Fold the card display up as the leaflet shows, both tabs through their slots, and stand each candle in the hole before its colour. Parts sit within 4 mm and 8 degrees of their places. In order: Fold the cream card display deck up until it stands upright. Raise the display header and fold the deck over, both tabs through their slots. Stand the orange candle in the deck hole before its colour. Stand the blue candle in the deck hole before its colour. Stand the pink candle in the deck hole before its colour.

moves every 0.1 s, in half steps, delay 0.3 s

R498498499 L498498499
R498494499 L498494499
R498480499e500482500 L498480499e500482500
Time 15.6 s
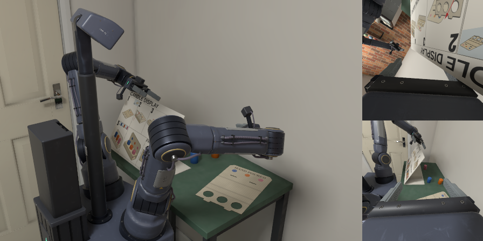C525 R537633516454530583582478553110e494598435 L468639621576530443543543579110e397593587

R498464499e500464500 L499462497e500464500
R498452499e500456500 L499450497e501454498
R499448497e498458499 L498448499e499456497
R499452497e498460499 L498454499e500458500
R498460499e500458500 L498462499e499458502
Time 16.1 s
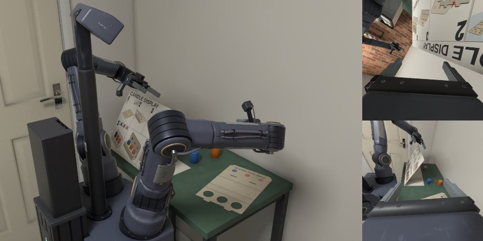C525 R537627516454530583582479553110e494595435 L469634620576530443543543579110e397589586

R498476499e503462504 L498476499e500464504
R498492499
hold
hold
hold
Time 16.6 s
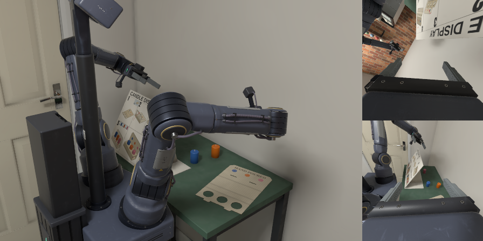C525 R537617516454530583582479553110e494584435 L468624621576530443543543580110e397578586

hold
B497500496
B489502483
B478504465
B469507450
B462508439
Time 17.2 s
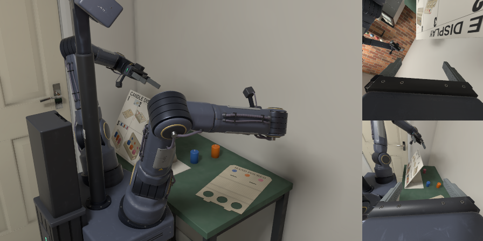C525 R537618515454530583582479553110e494583435 L469624621576530442543543579110e397578587

B459509435
B460509436
B465508442
B474506457
B485503476
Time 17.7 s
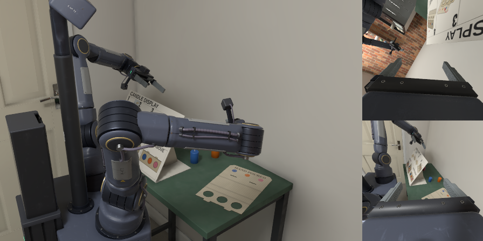C525 R521618489470530590590478537110e464583418 L473624605565530430557543570110e397578585

hold
hold
hold
hold
hold
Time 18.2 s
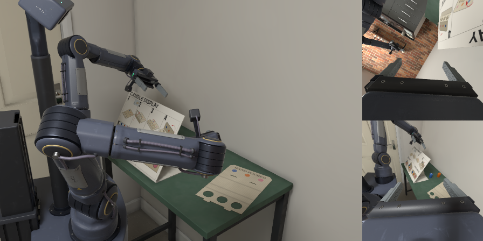C525 R507617473482530594594478525110e442583410 L475624594555530422566543562110e397578584

R507508505496498499500 L508502491504500501460
R516516511492496499500 L519506483510498502460
R522520514492496499500 L524506480512498502460
R518520511492496501500e541458601 L523506482511498504500
R520518514490496498500e552450655 L524506480511498504500
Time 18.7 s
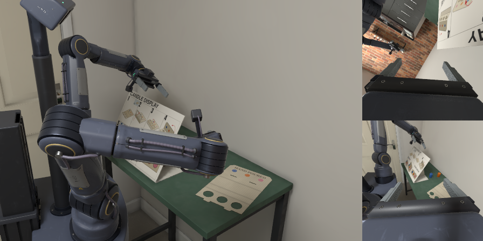C525 R508618473482531593594479526110e443582411 L476624594555531422565543562110e397578584

R531524522487496496500e567466662 L533510473517498505460
R540536527484494497500e572492620 L545514465521498506460
R544544526484492499500e568508573 L550514460523496506462
R550548527484492499500e566516552 L555516453525496506500
R564560538480492497500e577524550 L567524441529496507500
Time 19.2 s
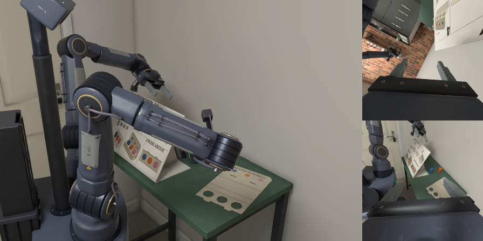C525 R515624478479540589593480531110e456573441 L483627588555541427563537568072e396577581

R579574548478492496500e590538564 L584534427531498507500
R582578551480492499500 L586538424529498507500
R581582549480492497500 L585540421527498509500
R577584546478492496500 L581538423525498508500
R574586543476490496500 L579542420525498506500
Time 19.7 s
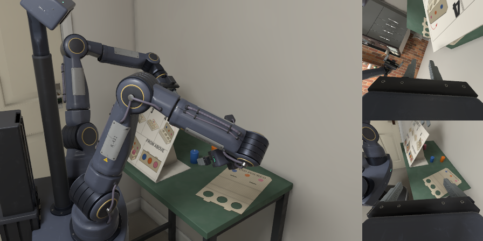C525 R531639487472554579590485542110e477578458 L501633574553561441559523577034e399577583

R570592541474490496500 L577552420527498507500
R561594537476490496500e560578553 L566564422527498509500
R545590534480492497500e548574549 L554578424527498511500
R525578529486496498500 L541590430527498511500
R506564525492498497500 L528598432525498510500
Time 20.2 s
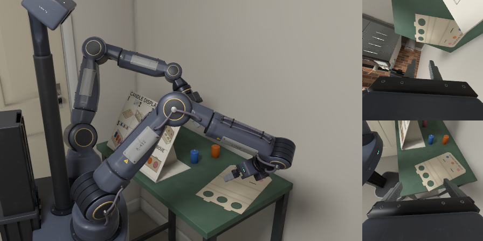C525 R552663499467569564585493552110e498596474 L523645553548577458557508581034e419581588

R493550519 L522602433525500510500e586508405
R489534514 L520604434525500510500e581508374
R493518507 L519596440523500508500e570514368
L516592454519500507500e559526382
R498500502 L515580472513500504500e549532407
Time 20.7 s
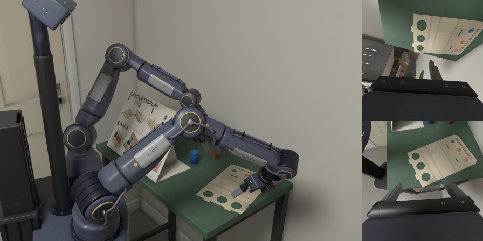C525 R558683507465576554582498557110e506609483 L534669534540589477557495582034e444583572

L513568486e539532438
L509554495e531526463
L506536499
L502520500
L500508500
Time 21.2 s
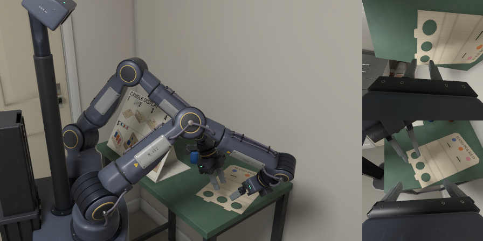C525 R557686507465576554582498556110e506609484 L539692523535593490558486580034e458589545

hold
hold
hold
L498498502
hold
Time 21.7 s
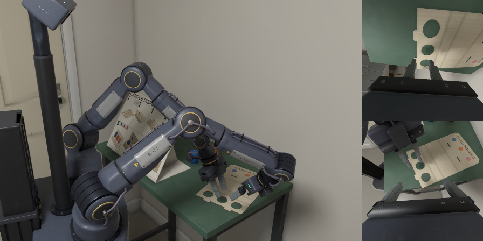C525 R557686507465576554582498556110e506609484 L540697522535593490558486581034e461592543

R496496501 L496498501
L496496501
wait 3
L494526501491500507500
L492550501481500513500
L492556501483500513500
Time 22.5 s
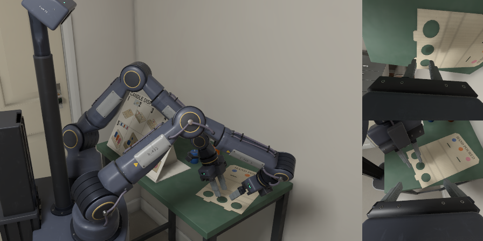C525 R557685507465576554582498556110e506609484 L540697523535593490558486581034e460592543

L489542494489500506500
L476524484496502501500
L463508477498506500500
L447500477500512500500
R493500503 L433500478500516502500
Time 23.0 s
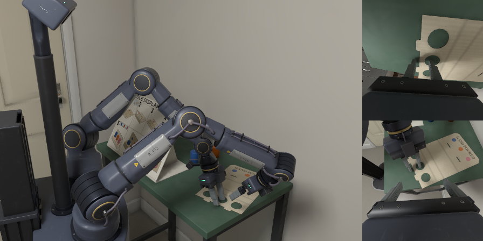C525 R557685508465576554582498556110e506609484 L538708522528594480558500581034e467598550

R480508519 L422500480500520502500
R464518540 L416500479500520500500
R452524553 L416500479500520500500
R447526558e473492540 L416500479500520502500
R447528558e470494542 L418500480500518502500
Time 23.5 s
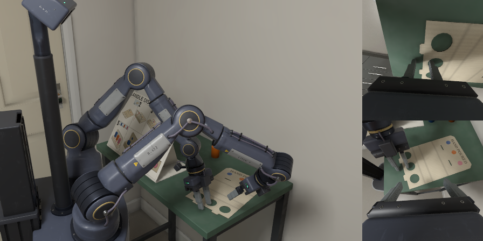C525 R555687510465576554582498557110e505608485 L523708516525594476568500573034e463594551

R447528560e471496540 L418500480500516500500
R447528560 L424500481500514500500
R450530554 L434500482500512500500
R465540537 L452500485500508502500
R480548521 L467500490502506498500
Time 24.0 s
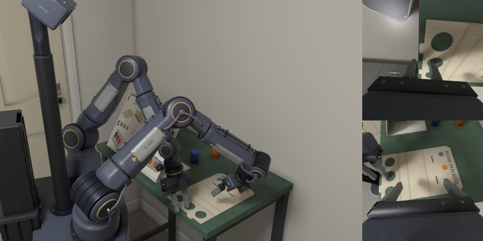C525 R542695526465576554582498556110e497606494 L501708511521594473579499561034e456587552

R493544507 L490502498513504484500
R496536501 L508502501524502468500
R498526498 L517504505530500458500
R498520498 L519504509530498457500
L515500509520498469500
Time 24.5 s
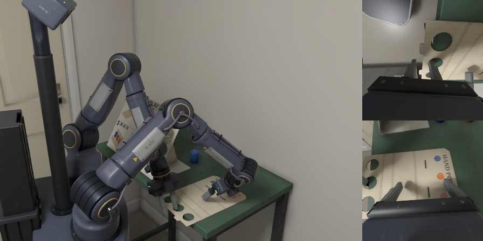C525 R535706533465576554582498557110e496609500 L493709509527594477583490555034e450584545

R498514500
hold
hold
hold
hold
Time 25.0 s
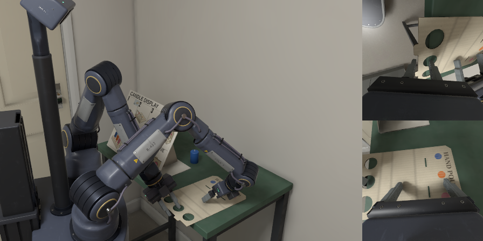C525 R535707533463576554583500556110e498611500 L496710510549587492576461552034e439586514

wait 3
R498514500 L505500497500498500500
R498516500 L509498495500496500500
Re496506510 L509490497500496500500
L506482503
L505468505503498496500
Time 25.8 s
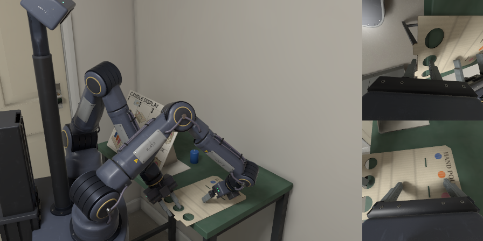C525 R535707533463576554583500556110e498611500 L497710510550587493576461553034e439586514

L507456505505500493500
L512448510505500493500
L516448513503500494500
L521450518
L525456521500500498496
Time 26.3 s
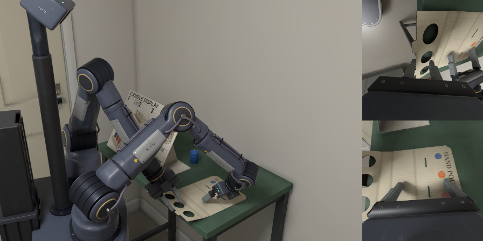C525 R535707533463576554583500556110e498612501 L499702510552586495574458552034e433583514

L525476531497498504500
L521498542492498509492
L516516546490500510500
L514524545489500514496
L515522533489500516500
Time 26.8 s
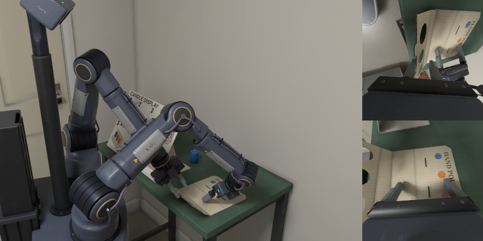C525 R535707533463576554583500556110e498612501 L504693515551586495574459553033e429578523

L514512525489500518476
L517502517489500514500
L520494516489500514500
L526494517487498516500
L520500514484496520500
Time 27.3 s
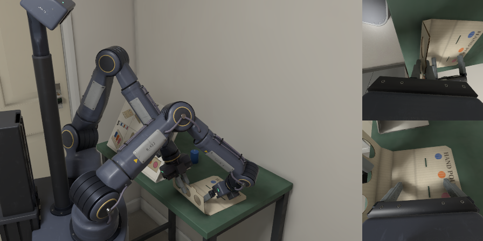C525 R535707533463575555583500556109e498612501 L508696523538591485579476556007e441579543

L518502513482496521500
L518500513482498523500
L518502513482496519500e533530546
L514502511485496516500
L511504508490496508500
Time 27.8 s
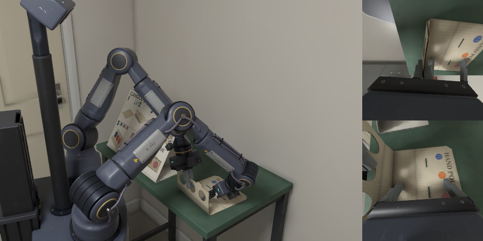C525 R536707533463576554583500556109e498612501 L511694525519594472582501557002e447582559

L509504506495496503500
L505504505498496500500
hold
L502504502
hold
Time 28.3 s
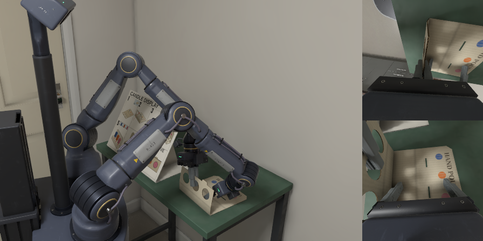C525 R536707533463576554583500556109e498612501 L514693527506593464581516556002e453588566

hold
L496502497498500498500
L491500494
L485500491501502496500
L484502489
L484504489
R496512497 L484506489498500500500
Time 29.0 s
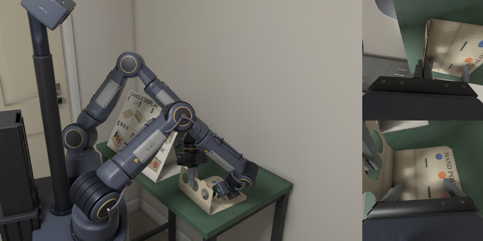C525 R536707533463576554583500556109e498612501 L513694526506593464581516556002e453588566

R499490494 L486508489
R505462485500500498500 L485508491
R521436461499504516500 L487508492
R537428437496510536500 L489508494
R544438424494518546500e558532447 L490510496498506502500
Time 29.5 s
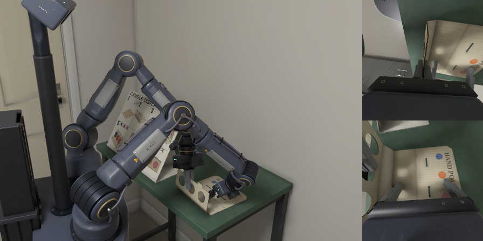C525 R536706532464576554583500556110e497611500 L510695524507593464582515556002e452586565

R539448426495524552460e558542445 L490510500498514502500
R533458441496534556460e556538433 L488512508498524500500
R525468460498542557460e549526419 L488516512498530500500
R526474476502546557463e542524410 L493518519498534500500
R533478485506546558500e540532412 L500518524498534500500
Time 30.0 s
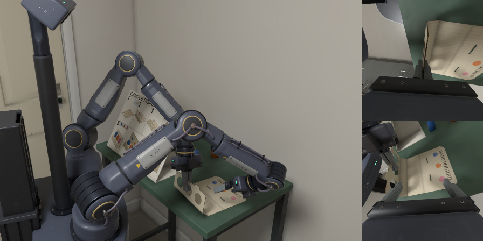C525 R545690516447561559585532542109e507614489 L507696524505593464585516550002e452587565

R538482494509542554500e533538425 L509516530498532500500
R542484501511538551500e528544442 L514514535498528500500
R542488505509530540500 L520510534498522500500
R535490510508520526500 L521508528498514500500
R522494512504510513500 L517504519
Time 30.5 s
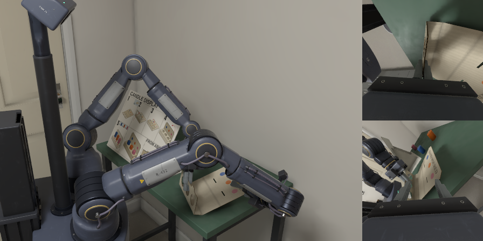C525 R554684511451531581568572514065e517621467 L508700530494593464596516524002e456592570

R512496510 L510502512
R503498507 L505502507
hold
hold
hold
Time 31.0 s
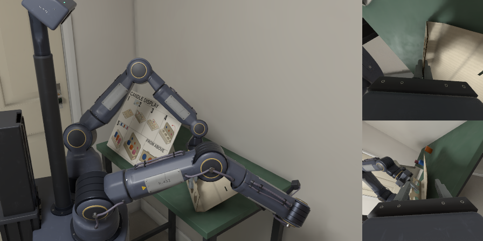C525 R562682513457519588556582510065e521629462 L512701535491593464597516516002e460596573

R486518534499500508475
R475536565497500516460
R469532572498500514460
R472516556499500506460
R480504535 L498500500
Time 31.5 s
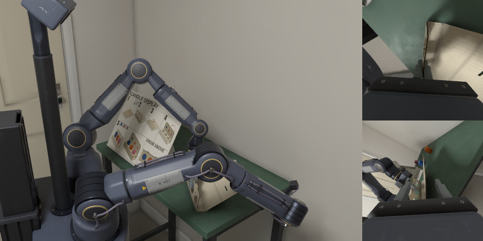C525 R560685518456518588553584509065e521630463 L512701535491593464597516516002e460596573

R487502516500500498460 L498500500500500498540
R495500505500500498462 L498500500500500498540
L498500500498500500540
L498500500498500502540
L498502500498500500540
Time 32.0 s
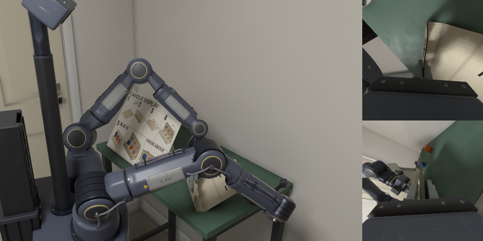C525 R556689529455517588550586509016e520630470 L513701535491593465597515516002e460596573

L498500500500500500532
hold
hold
R498500500 L498494500
R500504500500500498500 L498470500
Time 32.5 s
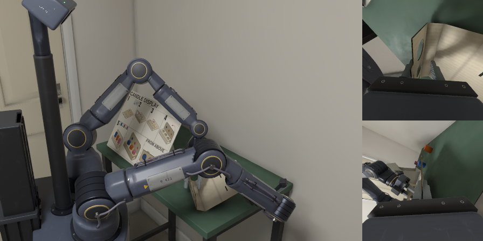C525 R556689529455517588550586509001e520630470 L512701535491593464597516516042e460596573

R502510500501500496500 L496444499500504498505
R502514500501500492500 L488432498506516489500
R500518500502500486500 L479434494512532480500
R496516499503500480500e498502510 L471452491519548471500
R490512498503500474500 L468474488522558465500
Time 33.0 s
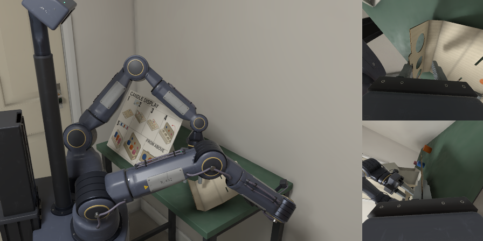C525 R556690529456517588551585509001e520631470 L512694535491593465598514514050e457593573

R486506500504500468500 L468490488523560463500
R482500497506500465500 L468494488525560464500
R480494497506500465500 L470496489525560464500
R478490496504500464500 L474496487525560464500
R478490498504500468500 L481502491528560466500
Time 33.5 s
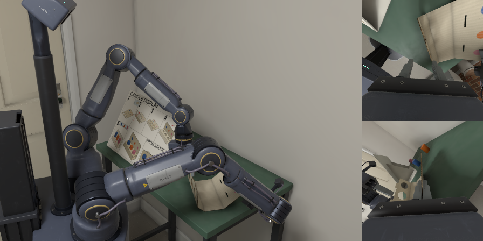C525 R555694528460523589568573512001e519629471 L505685533508598483594487468050e443582569

R480492499503498472500 L491510494532560469500
R484496497501498480500 L504520499535558474500e504496466
R490498498500500486500 L513528504539556474500e517500450
R494500499499500492500 L521534506543556475500
R496502499 L525532506542552479500
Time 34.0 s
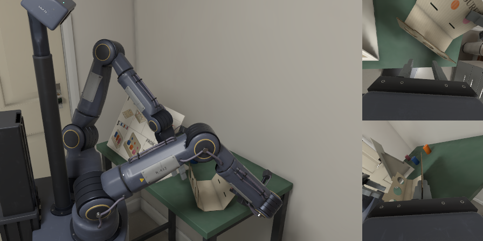C525 R550691528467529590585551514001e515618470 L500686530532595497555478420050e434577564

L537506509527532486500
L551480511
L570474516502502498500
L582484516
L578504516
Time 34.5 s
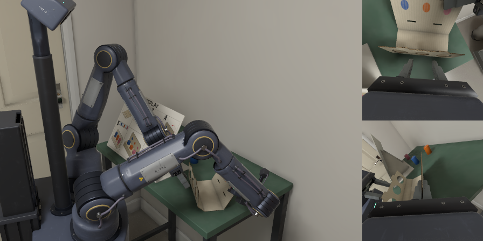C525 R549690528469530590587548514001e514615469 L508692532549587508516500401050e438577548

L567522514
L551532511
L537534507
L524528504
L512524502
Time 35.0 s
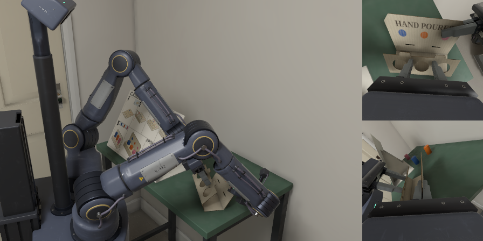C525 R549690528469530590587548514001e514615469 L528692535549587508516500401050e449583554

L504514501
L500508500
hold
L498502502
hold
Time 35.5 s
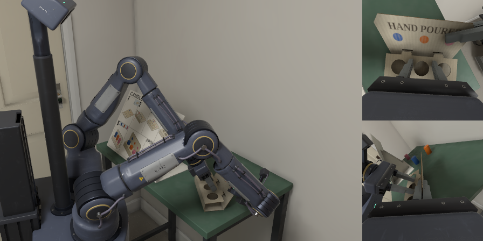C525 R549690528469530590587548514001e514615469 L533699536549587508516500401050e456588551

hold
hold
R492500499500500490500
R486498498501500480500
R482496497502500476500
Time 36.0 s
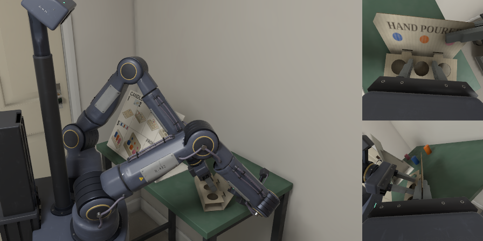C525 R549690528469530590587548514001e514615469 L533699536549587508516500401050e457588551

R482498497502498476500
R484498497501498480500
R486500498501500482500e491486505 L500502500
R488500498501500484500
R488502498500500486500
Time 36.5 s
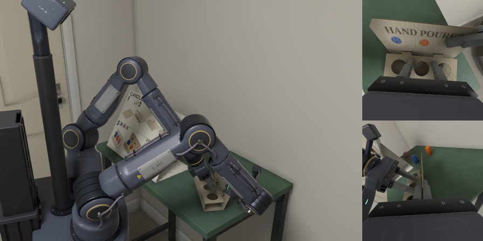C525 R546689527474532591593532516001e511610468 L533699536549587508516500401050e457588551

R488502498502498486500
R486502498501498484500 L500502500
R480502497502500476500
R476502496505500470500 L502502502
R478502496503500474500 L504504503
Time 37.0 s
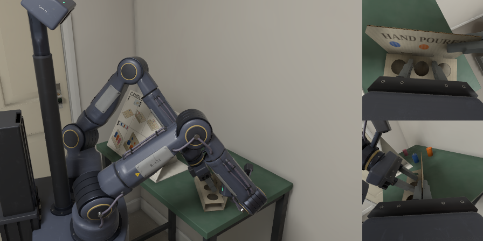C525 R543688527478533592597520516001e509606468 L533699536549587508516500401050e457589551

R484504497501500482500 L506504503
R488504498502498488500 L508504503
R490504498502498490500
hold
R494504501500498498512
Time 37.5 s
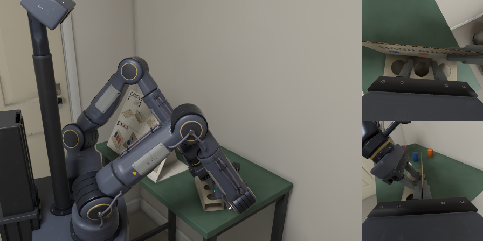C525 R539687526485534593599500516001e506602465 L534699536549587508516500401050e457589551

R496502501 L504498503
R496500501500498502500 L502494502
L500492500
R498500500
hold
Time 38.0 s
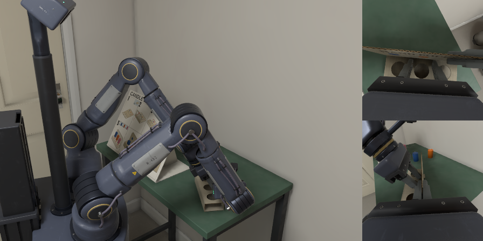C525 R539687526486534593599498516001e505601465 L535699537549587508516500401050e458589552

hold
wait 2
R498494502 L498494500
R498482502e499484506 L498482500e503486505
R496464501e499466506 L498466502e503468505
R496450499e500454502 L498452502e501456504
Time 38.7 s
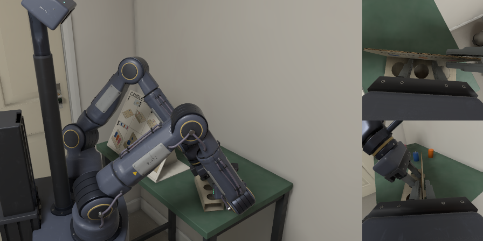C525 R539688526485534593599498517013e506601465 L535698536549587508516500401050e457589552

R498448500e498454498 L498448502e499456506
R500450500e498454500 L498448500e499456506
R498456502e502460502 L498456502e502458500
R498472502e508470503 L498474502e509468493
hold
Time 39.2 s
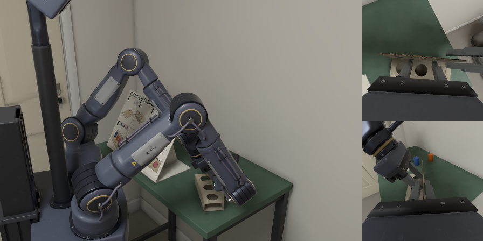C525 R539678526485534593599498517013e505592465 L535689536549587508516500401050e457580553

hold
hold
hold
hold
R506494477486500498521 L497474526500502502500
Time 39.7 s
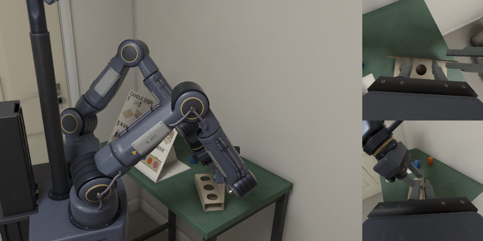C525 R539672526485534593599498517013e506586465 L535683536549587508516500401050e458574552

R517488450472500495500 L499450555499506504500
R527480428465502494500 L500430579499510506500
R529478418464502496500 L499424587499512508500
R529476418466500496500 L500418593499512508500
R525480427470500497500e479482504 L500418593499512508512
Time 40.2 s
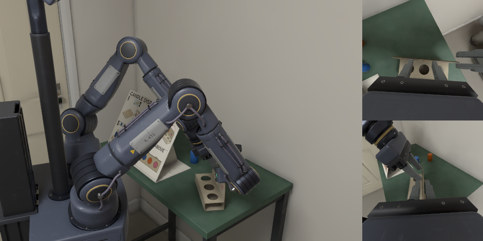C525 R541671521486543589599498517013e502582465 L535678542548587507514500401050e455572560

R520484443474500496500 L502424594501510508500
R516488452476500496500 L505430600501510508500
R512492468480500497500 L508456607499508506500
R508494479488500498500 L512484616500506502500
R502496490494500499500 L510522615
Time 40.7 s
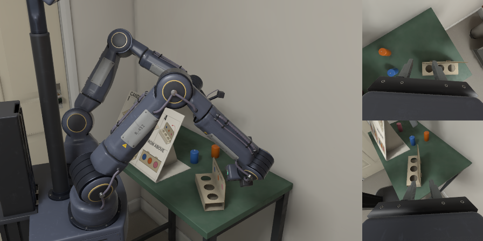C525 R548666501488567573599500516034e495575463 L536657566542591502504500400057e442571583

L504552604
L498574591
L494584582500500500500
L492578572
L491572561
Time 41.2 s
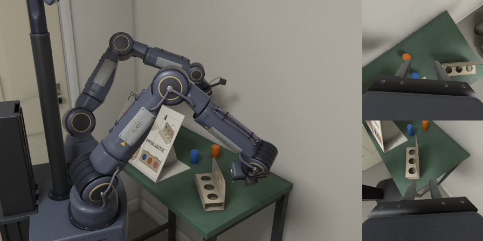C525 R550665496489574566599500516034e494574464 L538657595539592500499500400062e441578594

L497560540502500500500
L502552523
L503536509
L502522502e508520512
L500510498e505512509
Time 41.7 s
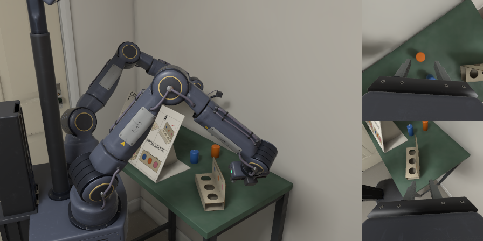C525 R550665496489574566599500516034e494574464 L538677612539592499499500400062e444589604

Le504506503
hold
hold
hold
hold
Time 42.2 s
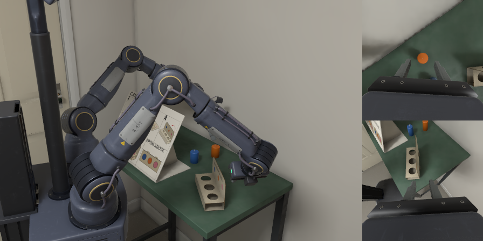C525 R550665496489574566599500516034e494574464 L538683614539592500499500400062e446592606

hold
R498500498
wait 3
L504516499
L509536497
L511548496
L511546496
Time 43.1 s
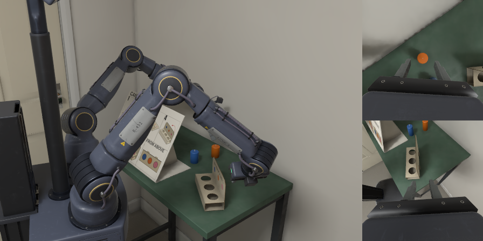C525 R550665496489574566599500516034e494574464 L539683614539592500499500400062e446592606

L509540497
L506534499500500500469
L504526499
L502516498
L500506498
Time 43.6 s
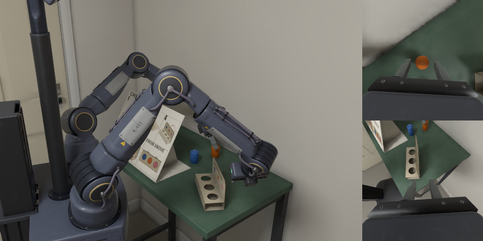C525 R550665496489574566599500516034e494574464 L542695613539592500499500400062e452599606

hold
L498498500
hold
hold
hold
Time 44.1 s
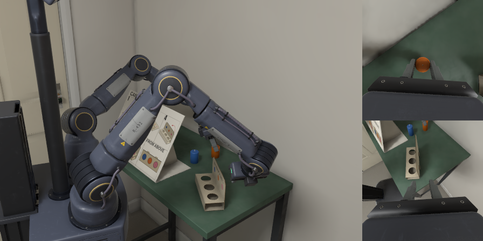C525 R550665496489574566599500516034e494574464 L542699613539592500499500400038e454602606

L498470498
L497438493
L496412475
L493402456
L496398444
L494398440
L493400438
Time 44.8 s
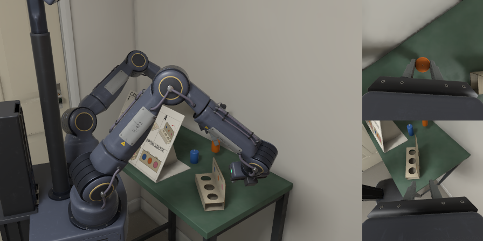C525 R550665496489574566599500516034e494574464 L542688611539592500499500400038e451595604

L491400434
L485416422
L477434409
L467462399e477466470
L460488393
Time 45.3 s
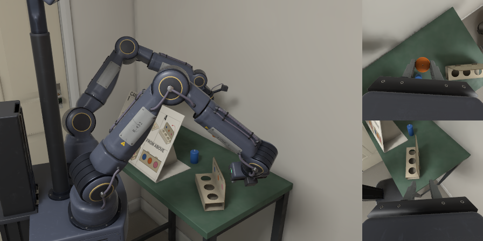C525 R550665496489574566599500516034e494574464 L541661595539592500499500400038e444580594

L456506391
L458518391498502500500
L468534395
L479552399
L493570411
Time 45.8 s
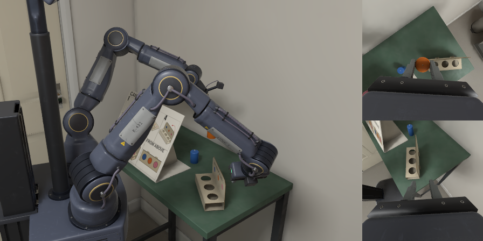C525 R550665496489574566599500516034e494574464 L532653569539592500499500400038e438570585

L504582421
L506582432
L506574442
L504564464
L501554484
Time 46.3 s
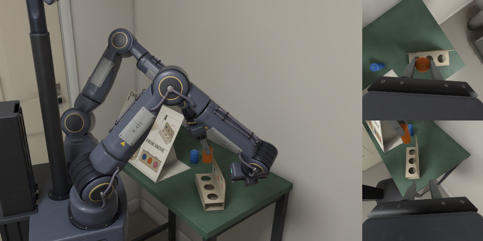C525 R550665496489574566599500516034e494574464 L528668544539592499499500400038e447570573

L499538496
L496524501
L496510501
hold
L498498500
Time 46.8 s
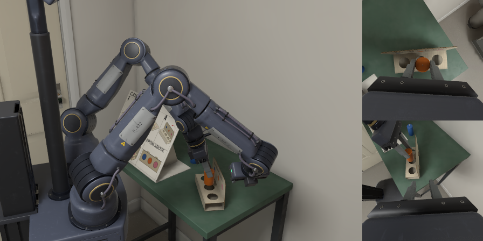C525 R550665496489574566599500516034e494574464 L529685535539592499498500400038e458576564

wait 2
L499508504
L501518504
L501520504
L500514502
hold
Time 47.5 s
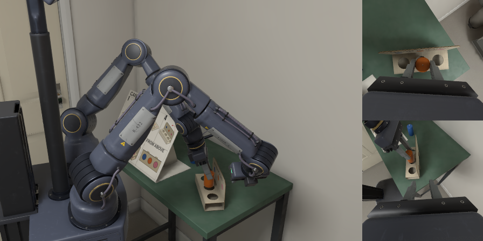C525 R550665496489574566599500516034e494574464 L529687535539592499498500400038e459576563

hold
L498498502
hold
hold
hold
L496518499
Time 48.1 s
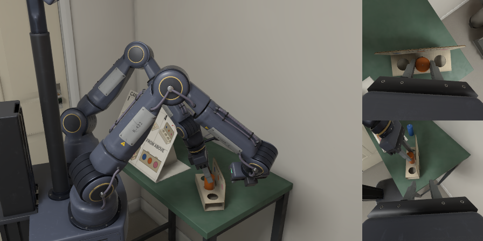C525 R550665496489574566599500516034e494574464 L530691536539592499498500400038e461578562

L496536499e522520488
L498536500
L498526502500500500510
L498512502
hold
hold
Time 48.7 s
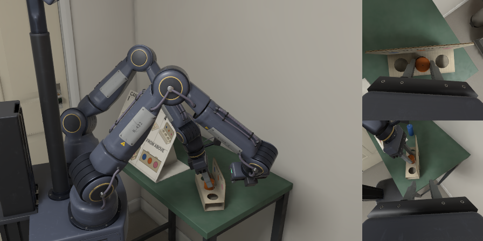C525 R550665496489574566599500516034e494574464 L530696536539592499498500400038e464581560

hold
hold
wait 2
L492472501
L487444504502494500500
L483434515502474500500
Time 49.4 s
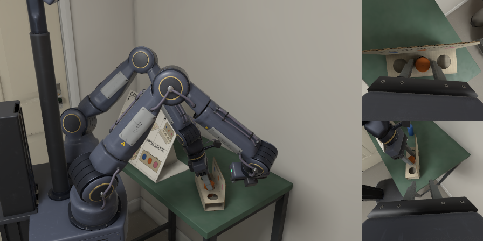C525 R550665496489574566599500516034e494574464 L530698536539592499498500400048e465581559

L483444526504452503500
L486454532504440503500
L488464534504436503514
L488470534505434505500
L488470534505434505500e502500478
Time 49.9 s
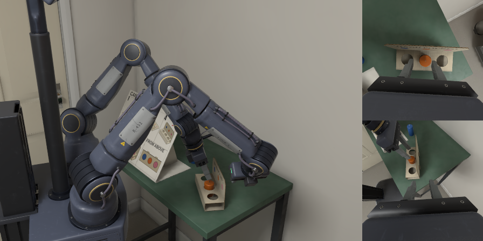C525 R550665496489574566599500516034e494574464 L527686539537592507517501401048e458574559

L486470534506434503500
L486470534506434503500
L486472532506436503500
L484472534505434505500
L485472538506436503500
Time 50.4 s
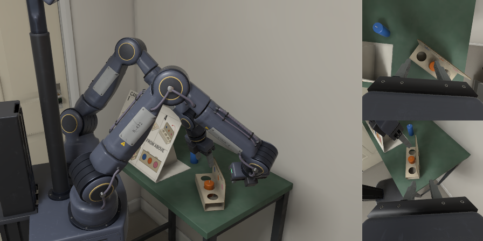C525 R550665496489574566599500516034e494574464 L525678548522593530570506429062e456572551

L487474542506436503500
L489476551508434503500
L492482557508436503500
L494490570512438502500
L496496582514436502500
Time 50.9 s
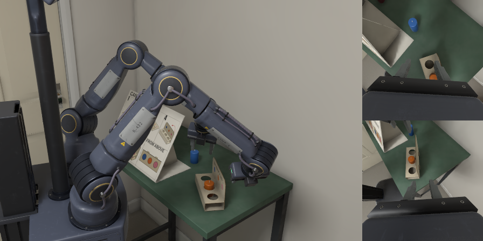C525 R550665496489574566599500516034e494574464 L521671558497591541598511482062e458574547

L496514591518438501500
L498530595522440500500
L496540591527448499500
L496544582525456498500
L493544562518468499500
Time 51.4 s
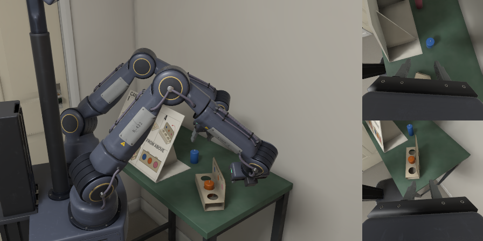C525 R550665496489574566599500516034e494574464 L521669577471586541591511540062e467583550

L491542541511482498500
L490532521504492499500e511524516
L492522509
L495510503
hold
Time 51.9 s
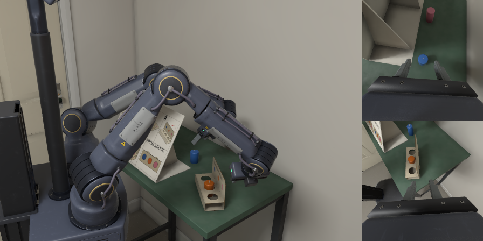C525 R550665496489574566599500516034e494574464 L520681595456579543571501571062e478598554

hold
hold
L491516505
L486534512
L483544515
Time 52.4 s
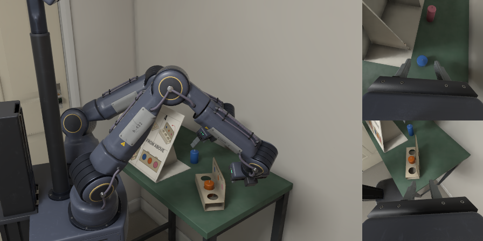C525 R550665496489574566599500516034e494574464 L519684597456579543570500571062e478599555

L483544515
L484538511
L488532510500500500469
L493524507
L493516505
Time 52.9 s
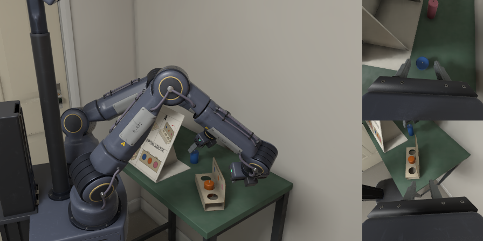C525 R550665496489574566599500516034e494574464 L516693600456579543570500571062e480602557

hold
hold
L498500500
hold
hold
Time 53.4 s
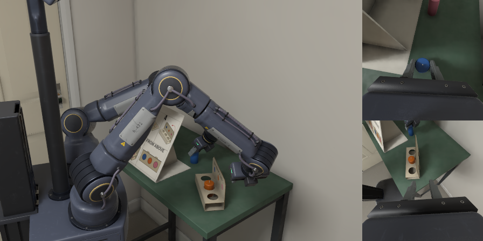C525 R550665496489574566599500516034e494574464 L515698601456579543570500571038e481605557

L498500500500500498504
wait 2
L500470498500502500500
L503438492498508500500
L517416471492528499500
L527420448486548498500
L530438434484560497500
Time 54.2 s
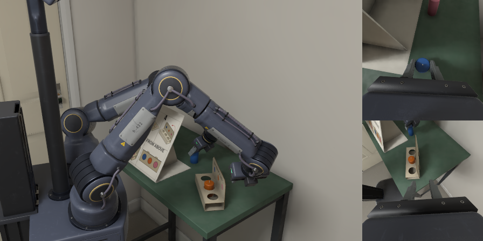C525 R550665496489574566599500516034e494574464 L515697601456579543570500571038e480603557

L523460427486566498500
L515482424488568498500e458446483
L509494422489566496500
L508498420489568496500
L508500418490570496500
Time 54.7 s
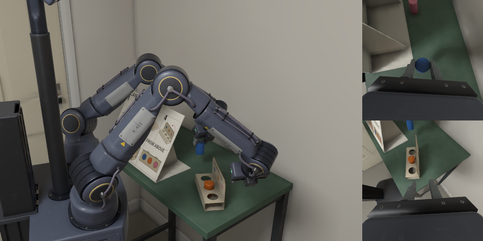C525 R550665496489574566599500516034e494574464 L521679587478584549594504534038e469586551

L506500418490568496500
L506498422490566496500
L506498430493568495500
L506498442495568493500
L506498465502566490500
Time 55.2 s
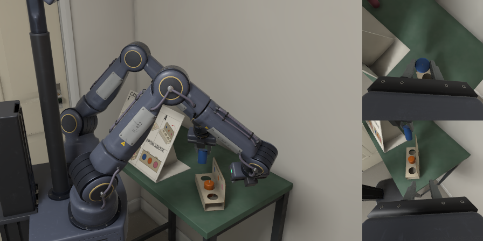C525 R550665496489574566599500516034e494574464 L524679566511589545596502472038e459575548

L507498485506566487500
L507498493509566485500e478486508
L505496495511564486500e482490499
L503498494508548489500
L501498496503530492500
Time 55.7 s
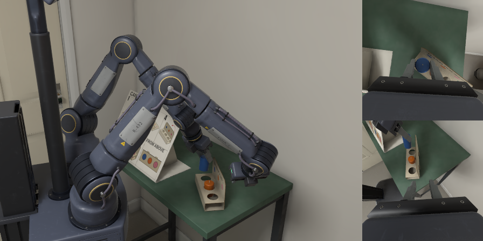C525 R550665496489574566599500516034e494574464 L526679553540587528562496421038e452569549

L500498498503522494500
L500498498503520494500e499500482
L496502497505522497500e503502509
L496502499505520497500
L498514500503518496500
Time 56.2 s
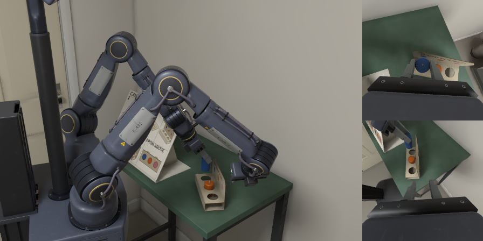C525 R550665496489574566599500516034e494574464 L528678552556582513526497403038e448567546

L500530500501516494500
L500534498501512496500
L500524500
L498512498
hold
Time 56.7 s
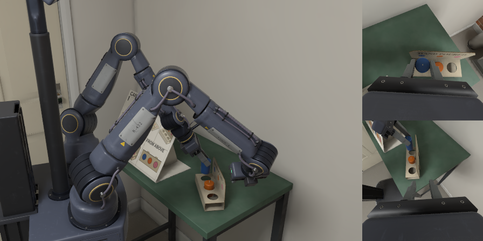C525 R550665496489574566599500516034e494574464 L528682551561579505508500400038e451570561

hold
L500508502
L501518504
L501520504
L500514502
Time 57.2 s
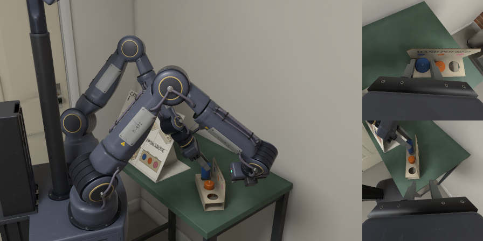C525 R550665496489574566599500516034e494574464 L528686551561579504506500400038e454573566

Le508506499
L496502499
R498498500
hold
L498502502
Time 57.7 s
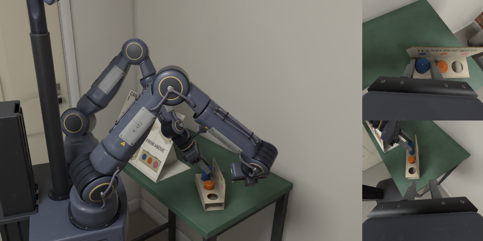C525 R550665496489574566599500516034e494574464 L529690551561579504506500400038e457576568

L498518502
L498534500
L498536500
L498524502500500500510
L496512499500500500509
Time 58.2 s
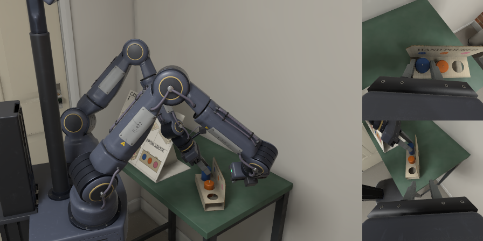C525 R550665496489574566599500516034e494574464 L529692551561579504506500400038e459577569

hold
hold
hold
hold
hold
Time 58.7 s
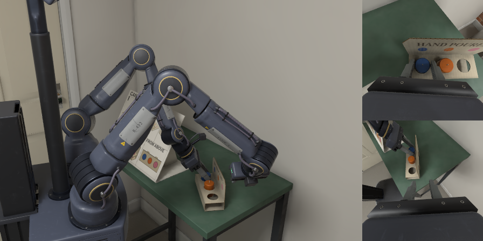C525 R550665496489574566599500516034e494574464 L529698551561579504506500400048e463583572

hold
L489470502e478474484
L481444503500496500500
L485444505498490502500
L494462509495486503500
L502472513495484503500
L502476514495484505500
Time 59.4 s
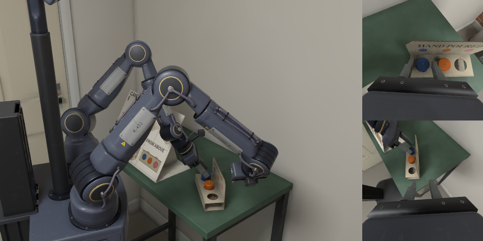C525 R550665496489574566599500516034e494574464 L527692552561579504507500400047e458577569

L502474513495484505500
L502472513497484504500
L502470513496482501500
L507462519493474503500
L507456530490464508500
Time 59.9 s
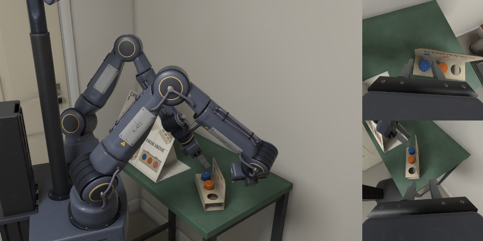C525 R550665496489574566599500516034e494574464 L527684555557582509521496402047e452570558

L507452532488458512515
L508442536486452512500
L510430544483442513500
L506428556483436513500
L499434565488434512500
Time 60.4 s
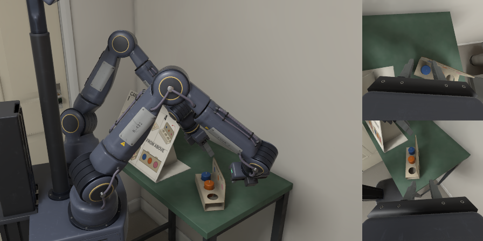C525 R550665496489574566599500516034e494574464 L529674560549585518546492412047e447567562

L490442581494432509500
L481450596501430506500
L471462609507430505500
L464470615509430506500
L456484614511432506500
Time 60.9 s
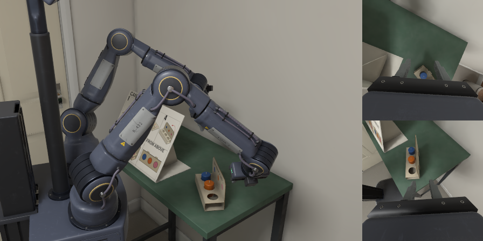C525 R550665496489574566599500516034e494574464 L531656576526592529588490453062e445567567

L446496612509430506500
L435518602507430505500e526524523
L427536593505432505500
L418552583503432505500
L413558578501430504500
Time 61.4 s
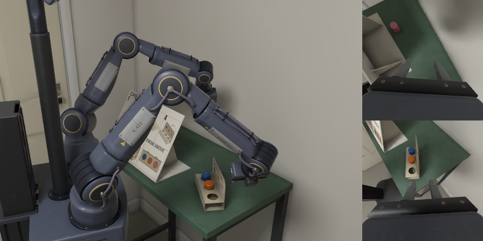C525 R550665496489574566599500516034e494574464 L521650605497590543599497514062e450570568

L414562572501432504500
L414564574502432502500
L421560569502436502500
L426554562499440504500
L443548547500456502500
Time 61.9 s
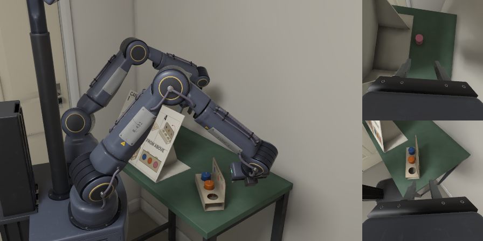C525 R550665496489574566599500516034e494574464 L500664628468589533571499571062e456578577

L456548533502470502500
L475540516502484500500
L487528506
L494514501
hold
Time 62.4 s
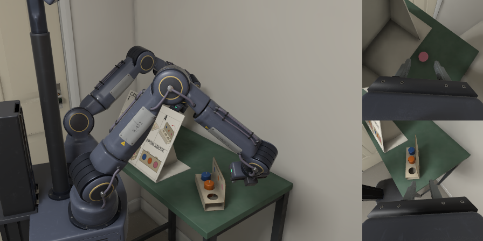C525 R550665496489574566599500516034e494574464 L484679643454587515531500595062e460589588

hold
L491518503
L485536505
L481548507
L483546505
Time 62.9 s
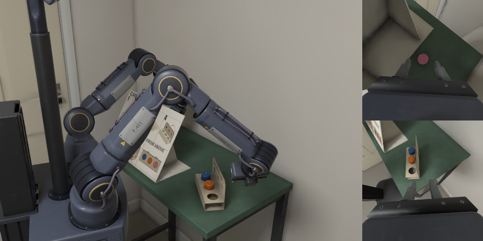C525 R550665496489574566599500516034e494574464 L482683644453587514528500596062e460591590

L485542503
L487534502500500500469e502518514
L490526500
L494518501
L496508499
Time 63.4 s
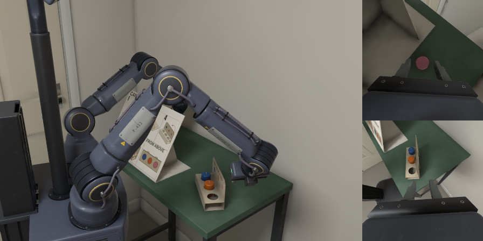C525 R550665496489574566599500516034e494574464 L479694646453587514528500596062e462595592

hold
hold
hold
hold
hold
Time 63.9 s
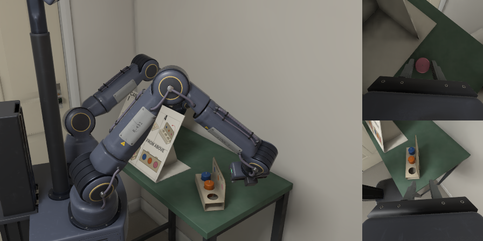C525 R550665496489574566599500516034e494574464 L477699646453587514528500596039e462597594

L500468498500502498504
L506440491498508498500
L530426467494526497500
L553432440489546496500
L570436425487558494500
L573442421485562491500
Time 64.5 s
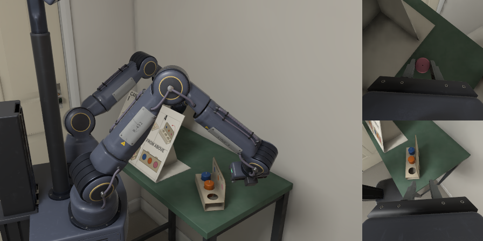C525 R550665496489574566599500516034e494574464 L478692645455588515531500595038e460593592

L575442422485562491500
L573442421485562491500
L575442418485564491500
L573444417485564491500
L574442415485564491500
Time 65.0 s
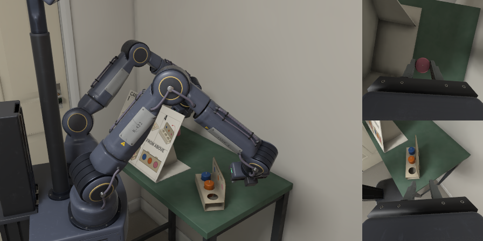C525 R550665496489574566599500516034e494574464 L495676627470592524573507568038e454580582

L570446415485562491500
L563454405487564492500
L552462398490566490500
L538474389490566488500e481486495
L527484381490568486500
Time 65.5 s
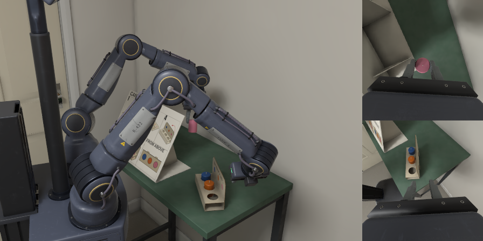C525 R550665496489574566599500516034e494574464 L515661605491597522599506514038e450573576

L519492379494566487500
L517500377497566485500
L515514379501566484500
L514528387505564485500
L513542391511564484500
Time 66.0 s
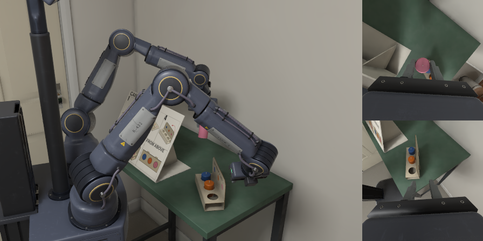C525 R550665496489574566599500516034e494574464 L525656575513598513589495454038e445569574

L514552395515562482500
L514560395518562481500
L514560397518560481500
L511558404515556482500
L509554414513550484500e538520448
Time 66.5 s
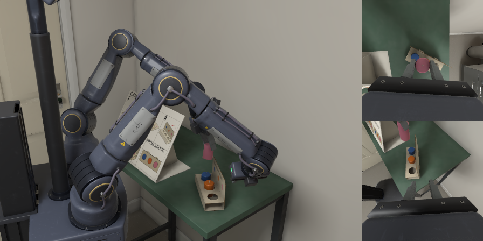C525 R550665496489574566599500516034e494574464 L530664544533594506546490412038e448569567

L505552446508532489500e532522457
L500552476505516495500e527520462
L497540493
L498524500500502498500
L498510502
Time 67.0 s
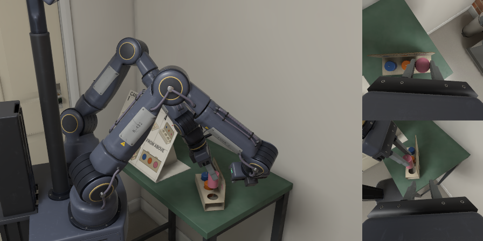C525 R550665496489574566599500516034e494574464 L533680521547588499500499400038e457574552

hold
hold
hold
L497508504
L499518504
L497520504
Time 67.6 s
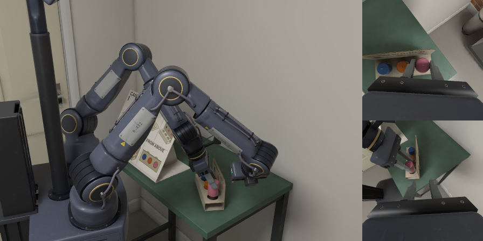C525 R550665496489574566599500516034e494574464 L533686520548587499497500400038e460576547

L498516502
hold
L498500502
hold
hold
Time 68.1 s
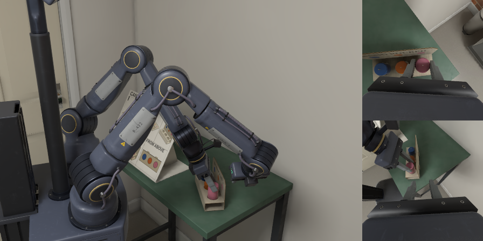C525 R550665496489574566599500516034e494574464 L533690521548588499497500400038e462577545

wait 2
L498518502
L498536502
L496538499
L496524499500500500510
L496512499500500500509
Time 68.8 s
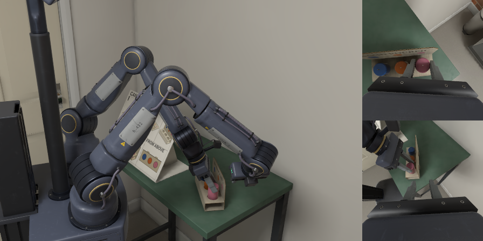C525 R550665496489574566599500516034e494574464 L533692521548588499497500400038e462578544

hold
hold
L498498502
hold
hold
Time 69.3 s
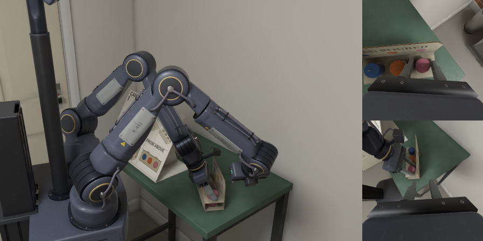C525 R550665496489574566599500516034e494574464 L533698521548588499497500400048e464581538

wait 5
L496500501
hold
hold
hold
L492474501
L486448502
L477428502
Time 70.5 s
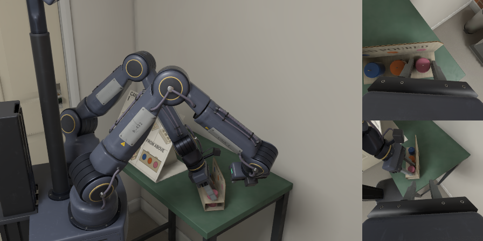C525 R550665496489574566599500516034e494574464 L533698521548588499497500400047e464581537

L469422503500500500523
L467418502
L467424502
L471438501
L478450500
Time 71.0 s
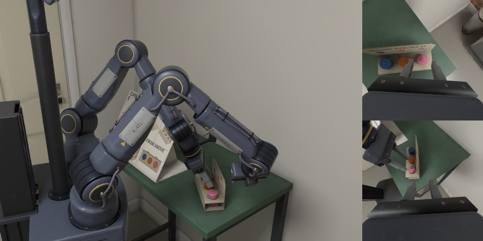C525 R550665496489574566599500516034e494574464 L528682521549587499497500400047e457573547

L484466501
L488476500
hold
L496496501
hold
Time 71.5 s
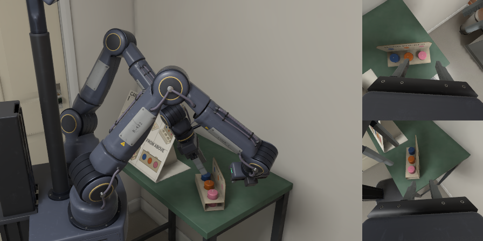C525 R550665496489574566599500516034e494574464 L522669521548588499497500400070e446566555

hold
L498498500
hold
hold
hold
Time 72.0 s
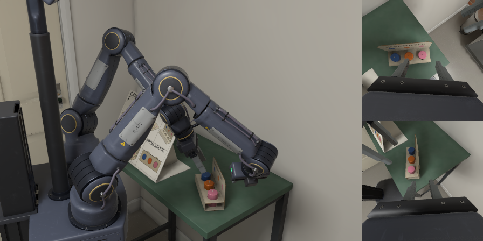C525 R550665496489574566599500516034e494574464 L522668521548588499497500400070e445565556

hold
hold
hold
hold
hold
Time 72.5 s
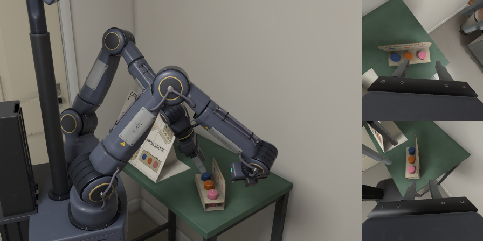C525 R550665496489574566599500516034e494574464 L522668521548588499497500400070e445565556

done
